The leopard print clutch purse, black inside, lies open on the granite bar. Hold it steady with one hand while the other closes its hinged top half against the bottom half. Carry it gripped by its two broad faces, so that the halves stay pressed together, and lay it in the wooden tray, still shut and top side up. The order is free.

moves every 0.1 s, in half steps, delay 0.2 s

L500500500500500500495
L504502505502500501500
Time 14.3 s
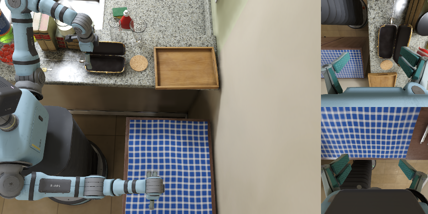C569 R519828269500600500499500400120e462790269 L448785414500600500500500600120e391723432

L510508515503500502483
L519516530507500504500
L531524546511502504476
L541530560515502506500
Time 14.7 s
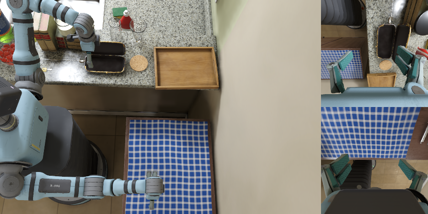C569 R519828269500600500499500400120e462790269 L450787417498600502500498600101e394723432

L547534570516500508472
L549536574518502509500
L550536576521502508476
L547534573521502508500
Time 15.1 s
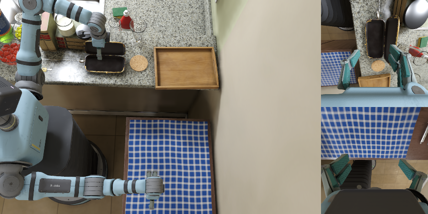C569 R520828269500600500499500400120e462790269 L460794431492599512502488599066e406723430

L544530563519502504490
L534524548515502502500
L523516535511502502500
L513508522509502501500
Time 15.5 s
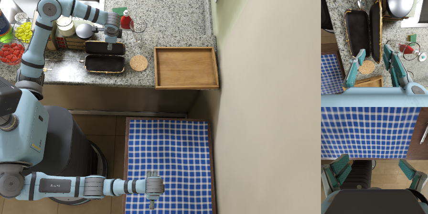C569 R520828269500600500499500400120e462790269 L468800443487597522504478597048e417725427

L505502508505500499500
hold
hold
L500500500
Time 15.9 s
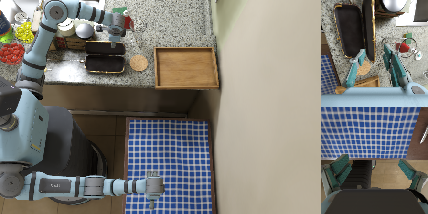C569 R520828269500600500499500400120e462790269 L470802447486595527505474596048e422726426

L499508502
L499516506
L497528510497500501500
L497538512
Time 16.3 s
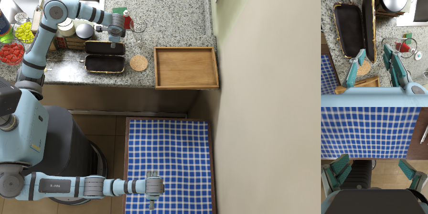C569 R520828269500600500499500400120e462790269 L470803447486595527504474596048e422726426

L497542512498500499500
L497540512498500499500
L497532510
L497522505498500499500
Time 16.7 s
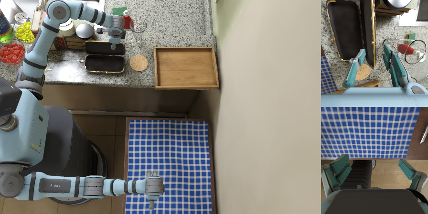C569 R520828269500600500499500400120e462790269 L470812450486596525504476597048e424732430

L499510502
hold
hold
L500498500500500500460
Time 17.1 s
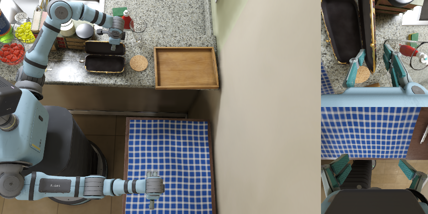C569 R520828269500600500499500400120e462790269 L469815451486596524504477597048e424733431

L500500500500500500460
L500500500500500500460
L498500499500500500464
hold
hold
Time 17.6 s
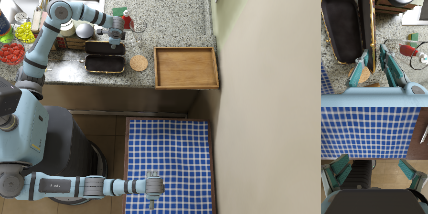C569 R520828269500600500499500400120e462790269 L470815451486596524504477597009e424733431

L500500500
hold
hold
L500490500
L499478497
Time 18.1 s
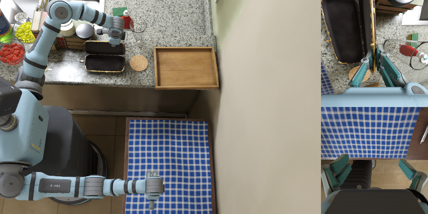C569 R520828269500600500499500400120e462790269 L469815451486596524504477597008e424733431

L499462495500502500500
L495446492497502498500
L485434491492504493500
L474430489488510488500
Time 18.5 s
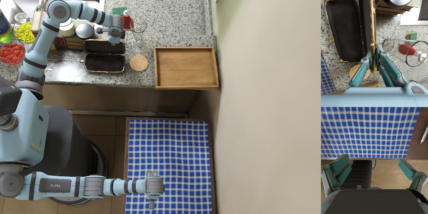C569 R520828269500600500499500400120e462790269 L470811451487596524505476597008e422731430

R499502509505500499500 L469432486484516484500
R501506522509500496500 L468438483483520481500
R505510535516500496500 L473446479485526479500
R509514552524500495500 L480448474487530476500
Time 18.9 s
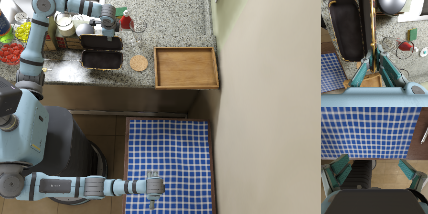C569 R520829270500600502499502400120e463790269 L465797448497599517510483598008e407731436

R511516567534502494500 L488450469489532475500
R511516579541504494500 L494450466493534473500
R509510590547506495500 L498446464500536469500
R507502590549506496500 L503446464503538467500
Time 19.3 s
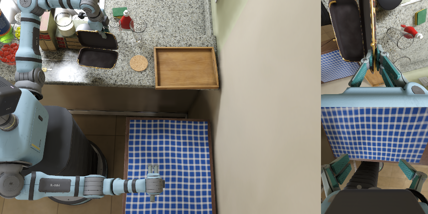C569 R521831280503598518499518402120e462792270 L461785443518598506528489595008e392742444

R502492590552508499500 L518448466505540464500
R501484584551510500500 L537462473507538465500
R499478579552510503500 L564478475507538465500
R500474574552510506500 L588488473505540464500e559562503
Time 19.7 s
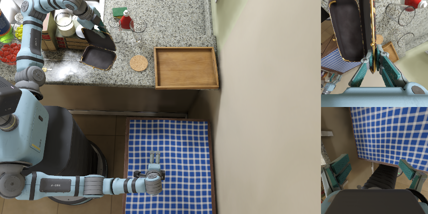C569 R523831301507585553495553415120e460797271 L463773436546589499551474582008e392760449

R499466567550510509500 L603494475506538462500e587576494
R497462559549510511500 L609492477508534463500e599580482
R496458554549510511500 L614490477512530465500
R496452546550510514500 L613482474514528469500
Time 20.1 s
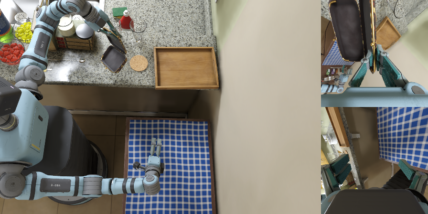C569 R523825317509562578486578440120e458801271 L481771431566574488563455564008e409776447

R496450537549510515500 L610478461516526473500
R499450530548510517500 L604476446518524478500
R498448522547510519500 L597474427518524481500
R500446516548508522500 L586472414519526483500
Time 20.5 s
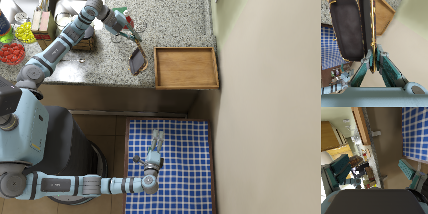C569 R522817326510537593476591467120e457804271 L502768426575563480564438546008e429784438

R499446509548508522500 L573468406521526489500
R501446505548506522500 L563464398520526491500
R502450497545506522500 L556462398517522491500
R505450491544506524500 L554458397515520495500
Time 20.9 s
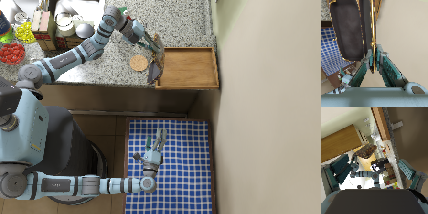C569 R523804330514502599459591504120e454809272 L523762406576559474564426520007e455781413

R506452485546506525500 L552458394515518498500
R509454482544504524500 L547460393515516498500
R510460476542502523500 L538462390519514500500
R509464473541502522500 L527462385523514500500
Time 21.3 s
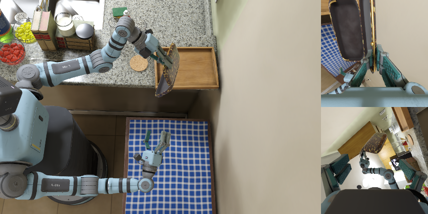C569 R524795329519478595447579529120e453811272 L533755387574561471565424503007e462772397

R508472475534502521500 L511464383528516500500
R506480478527502516500 L500466383532518501500
R505486484519502511500 L487468381538518499500
R502490489513500505500 L478472384541518497500
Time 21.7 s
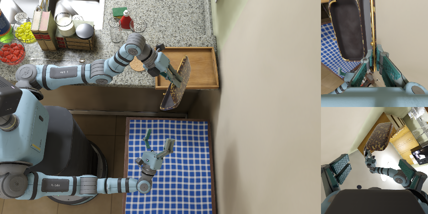C569 R526788324526456586436559550120e451814272 L539748364569567474565426483007e465758377

R500494493508500502500 L472476395541518497500
L469478407541516497500
L473484435533512496500
R499500502 L480490460520510498500
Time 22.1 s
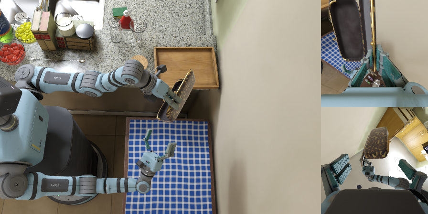C569 R527786321529449581433549555120e450815273 L535742340567573487561436453007e459746359

L490494482510506499500
hold
L501500503
hold
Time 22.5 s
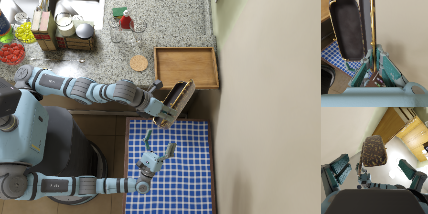C569 R527786321529448581433549556120e450815273 L531740329568573496556445438007e454740350

R499498502
R501490510 L492498498
R504482521498500499500 L488498497
R510472538 L489498498
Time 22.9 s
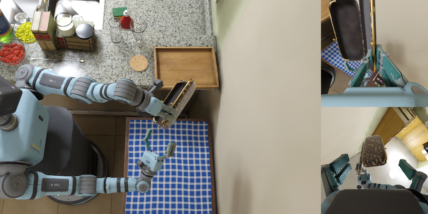C569 R528786322529449581433549556120e450814273 L531740330568573496556444439007e455741350

R513464552499500497500 L491500499
R517462554
R516466551
R515468549
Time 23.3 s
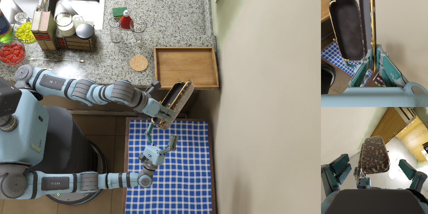C569 R530780329528448581434550555120e453810277 L529740329568573496556444439007e455743350

R514472543
R511478532
R507484523
hold
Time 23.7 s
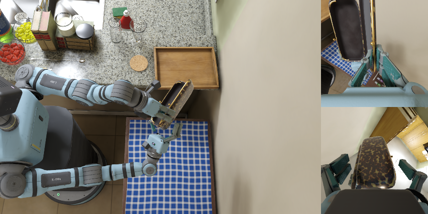C569 R533774339528448581434550555120e457801283 L529740329568573496556444439007e455743350

hold
hold
R500500500498500499460
R500500500498500499460
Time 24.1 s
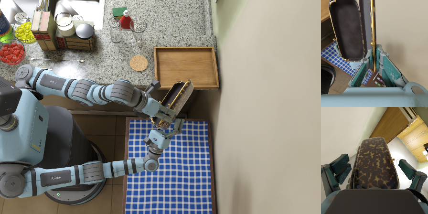C569 R534772342528449581434550555120e458797284 L529740329568573495556444439007e455743350

R500498500500500500460
R498500499500500500461
L497498501
hold
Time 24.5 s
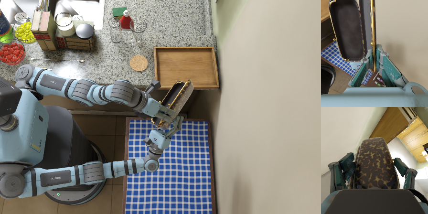C569 R534772342528449581434551555096e459797284 L529740329568573496556444439007e455743350

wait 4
L497496501
hold
hold
hold
R496498502505498508500
R493496503509496512500 L497498501500500500516
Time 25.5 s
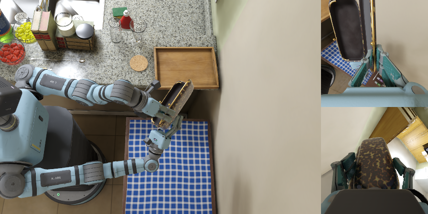C569 R534772342528449581434551555096e459797284 L529740329568573495556444439007e455743350

R491492504514494520500
R485488505518492525500
R485488505517492522500 L497500501
R489490503514494515500
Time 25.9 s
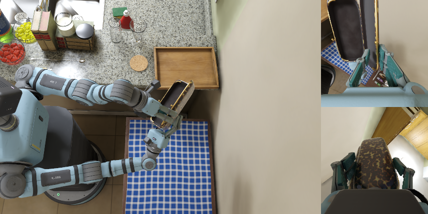C569 R533771342532447579427539556095e456801286 L529740329568573495556444439024e455743350

R493494500 L493500503494502494500
L490502506487506487500
L484506511476512481500
L478508517469516474500
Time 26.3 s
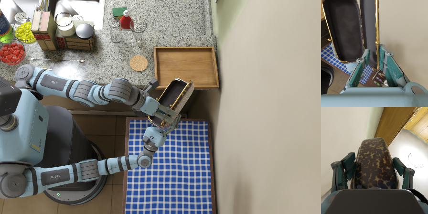C569 R531770343534445576422528556095e453807288 L528739330571569490552439440024e458750350

L474514524465520472500
L473520526468522472500
L476524525471526471500
R497496501501500498500 L478528522471528471500
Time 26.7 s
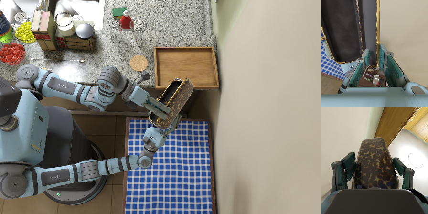C569 R532770343535445576421527556095e453807288 L523742334581548465528417452024e463773356

L480532521472530469500
L482534519474530470500
L484536519475530468500
L485536517476530467500
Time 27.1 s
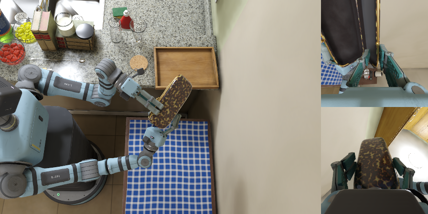C569 R532770343534445576422527556095e453807288 L518748339579519442499405468024e461796371

L488540516477530465500
L490542517476528462500
L490546524478524463500
L490546536479518469503
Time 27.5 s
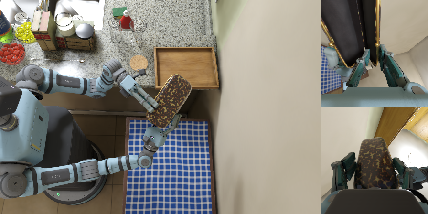C569 R532770343534445576422528556095e453807288 L516755342568492427473405485024e453811384

L482538557485512479500
L475528573491506488515
R497498501 L485518568496502495500
L503512558498500496528
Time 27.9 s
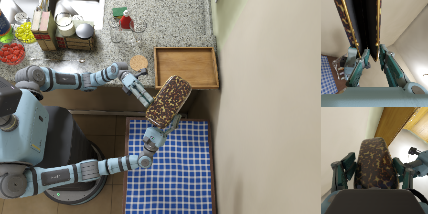C569 R532770343534445576422528556095e453807288 L512764353555471422454411501034e437823402

L522508541
L531504530498500499540
L528502519499500502526
L518502513499498502527
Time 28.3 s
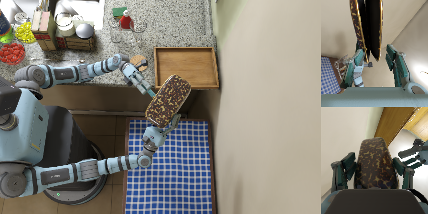C569 R531770343534445576422528556095e453807288 L515766363554469422452412502073e436820409

L508502507500498500500
hold
L497498501
hold
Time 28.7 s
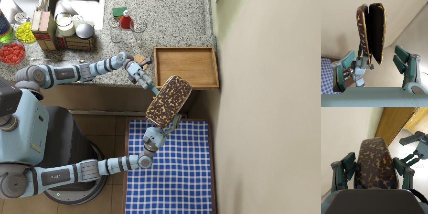C569 R532770343534445576422528556095e453807288 L518766365555469422452412502100e437819409

hold
hold
hold
hold
L500500500
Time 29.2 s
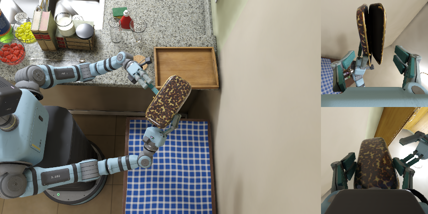C569 R532770343534445576422528556095e453807288 L518766365555469423452412502100e437819409

hold
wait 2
L504496493499500502504
L514492485499502502507
L530484474
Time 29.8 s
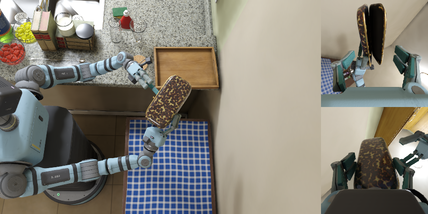C569 R531770343534445576422528556095e453807288 L518766365555469423452412502100e437819409

L545480464499500502500
L550488463
L549502469
L537512480
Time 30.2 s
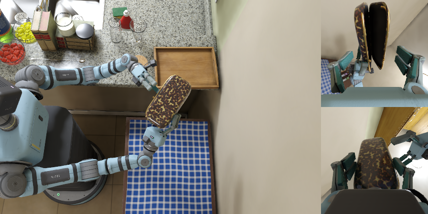C569 R531770343534445576422528556095e453807288 L526763359554468422453412504107e446815399

L523514493
L510508499
hold
hold
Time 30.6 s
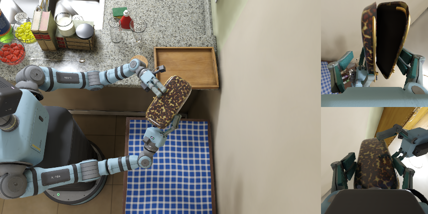C569 R532770343534445576422528556095e453807288 L533765355554468422453412503107e449813395

L500500500500500500460
L500500500500500500460
L498500499500500500460
L498500499500500500460
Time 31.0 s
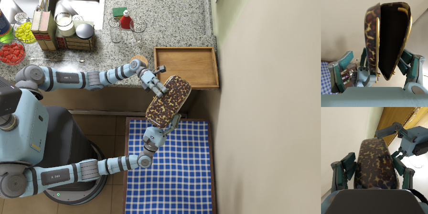C569 R531770343534445576422528556095e453807288 L533766355554468422454412503104e449813395

L498498499500500500460
L500498500500500500460
L501502498500498500460
L499500497500498500490
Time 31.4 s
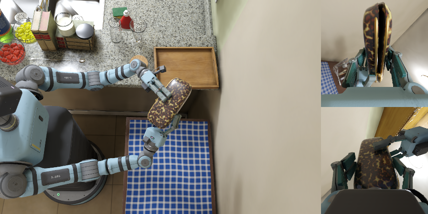C569 R532770343534445576422528556095e453807288 L533766355554468422454411504038e449813395

L501500498503498499490
L501502498503500499490
hold
hold
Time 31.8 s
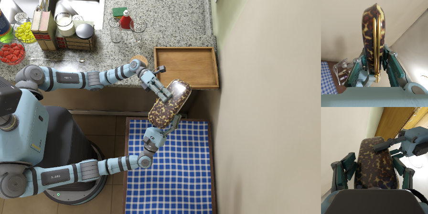C569 R532770343535444576422528556095e453807288 L533765355555468422454411504036e449813395

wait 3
R498500499500500500500
hold
hold
L500498500
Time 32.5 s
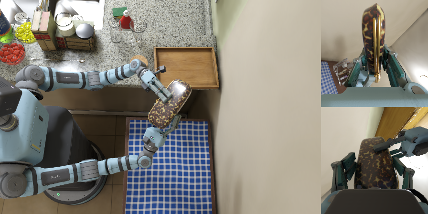C569 R532770343535444575422527556095e453807288 L533766355554468422454411504036e449813395

R498500499
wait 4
R498498499500500500524
hold
hold
hold
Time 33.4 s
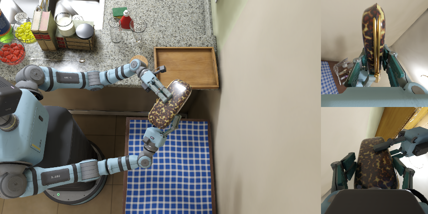C569 R532770343535444575422527556098e453807288 L533766355554469422454411503036e449813395

hold
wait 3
R496502495 L501498505497496501500
R492506490500498500500 L509496517497492505500
R486514477 L517500531494484510500
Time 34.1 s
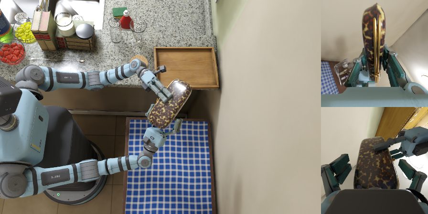C569 R532770343535444575422527556119e452808288 L533766355555469422454411503036e449813395

R480524463 L523508547491474515500
R476532451 L527522560488464523500
R475536448 L528532570485456529500
R478532454 L524542573484452530500
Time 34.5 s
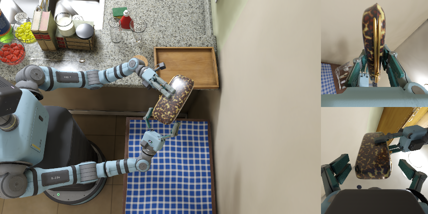C569 R529774337535445576421527556119e449815284 L538767363568471433462407501036e446815398

R483522466 L521548571484452530500
R491514480 L520550572483452529500
L520550572483450529500
R498500499 L520552572484450530500
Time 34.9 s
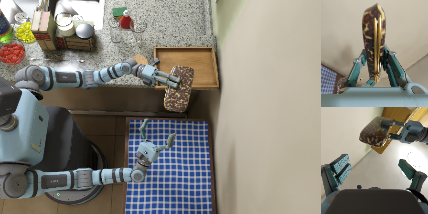C569 R525780329535445576422527556119e445820280 L542775377589482459481402501036e442820399

L520552572484450530500
R498500499 L518550571484450530500
L517550569484450530500
L515550569484450530500
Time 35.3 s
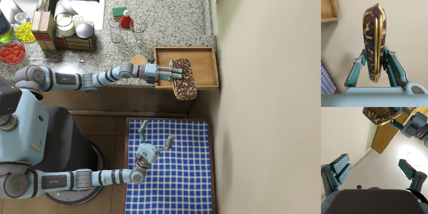C569 R525781328534445576421527556119e445820280 L547788394600503498504401512036e442821394

L515552569485450533500
L515552569485450533500
L515552569483450532500
L511550567485454529500
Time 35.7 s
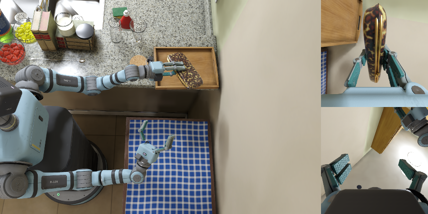C569 R524781328534444576421527556119e445820280 L551799409591527530519406527036e450815389

L507552570487460525500
L502550567490470520500
L500546563494478515500
L497538552497486510500
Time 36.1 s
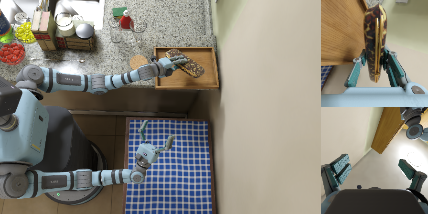C569 R525781328535444576422527556119e445820280 L554810424571548552526414544036e458801388

L497526536497492505500
L498512520
L499504506499498502500
hold
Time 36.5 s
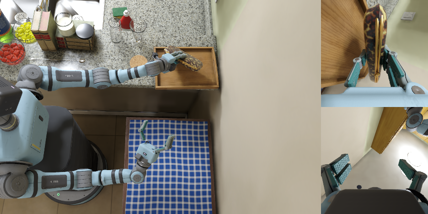C569 R525781328534445576421527556119e445820280 L554818434562554557527417549036e460795391

L498498496
hold
hold
L499506502
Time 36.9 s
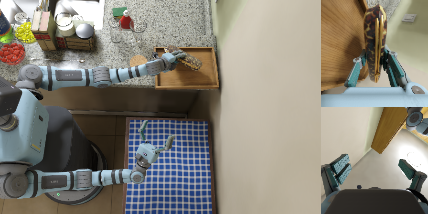C569 R525781328534444576421527556119e445820280 L554818434562554557528417549036e460794391

L500512500
L498520499
L499526497
L498532499
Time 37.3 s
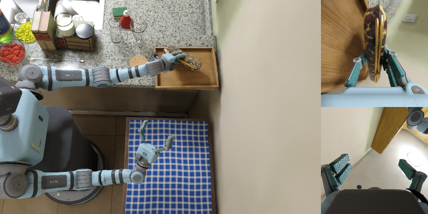C569 R525781328534444576421527556119e445820280 L554819434562554557528417549036e460795391

L498530499
L498526499
L498516499
L498508499
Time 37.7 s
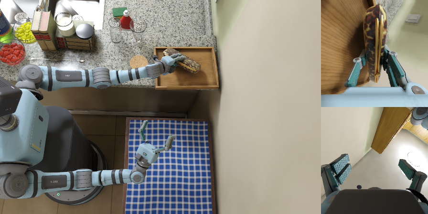C569 R525781328534444576421527556119e445820280 L554826434562554557527417549036e459796390

hold
hold
hold
L500504500497500501514
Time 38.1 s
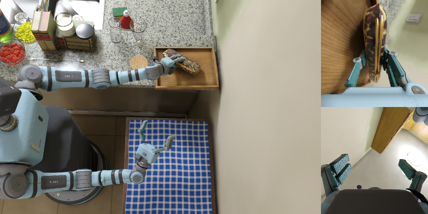C569 R524781328534444576421527556119e445820280 L554828434562553558527416548036e459797390

hold
hold
hold
L497498501500500500503
L499498502
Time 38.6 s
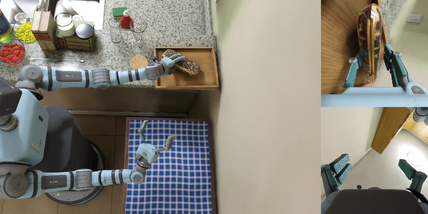C569 R525781328534444576421527556119e445820280 L554828434562554557527417548050e459797390

L501498503500500500509
L500494500497500501500
L497492493493500503510
L492492486491498507500
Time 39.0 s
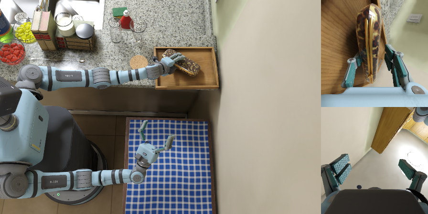C569 R524781328534444576421527556119e445820280 L554828435562554557527417548061e459796391

L489494479489498507505
L487498476486500508500
L485500475484500507500
L485500475483500509500
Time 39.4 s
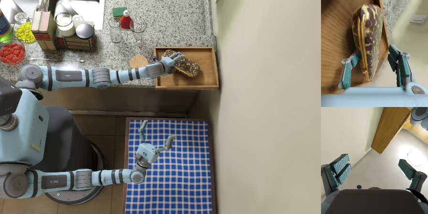C569 R525781328534444576421527556119e445820280 L553827431559560553531422555075e459796390

L485500475486500508500
L485488475492502505500
L484472472
L480446467499500502500
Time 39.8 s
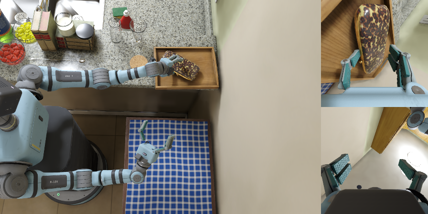C569 R524781328534444576421527556119e445820280 L550827427556568547534429562075e459797390

L479424462
L479408464
L482408471
L487428478
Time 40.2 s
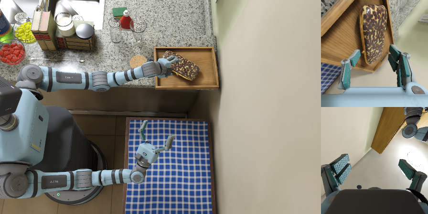C569 R524781328534444576421527556119e445820280 L545814419556569546535430562075e459799387

L492448486
L497474493
hold
L500498500
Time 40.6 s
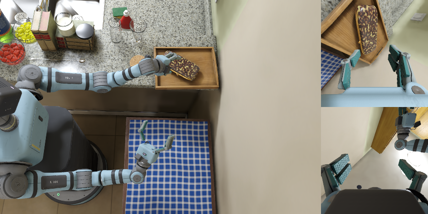C569 R524781328534444576421527556119e445820280 L543801415556569546535430562075e461794385

hold
hold
hold
hold
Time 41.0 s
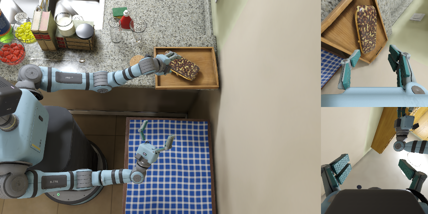C569 R524781328534444576421527556119e445820280 L543800415555570546536430562075e461794385

hold
hold
L500500500
hold
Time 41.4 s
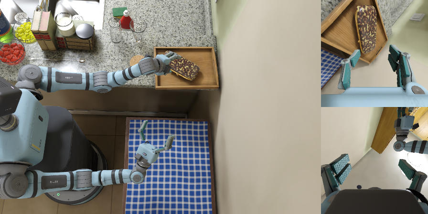C569 R524781328534444576421527556119e445820280 L543800415555570546535430562075e461793385

hold
hold
hold
hold
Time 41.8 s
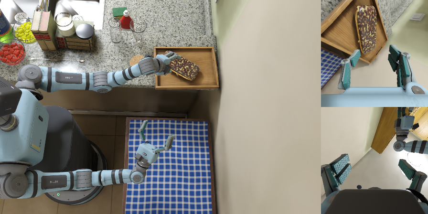C569 R524781328534444576421527556119e445820280 L543800415555570546535430562075e461793385

done
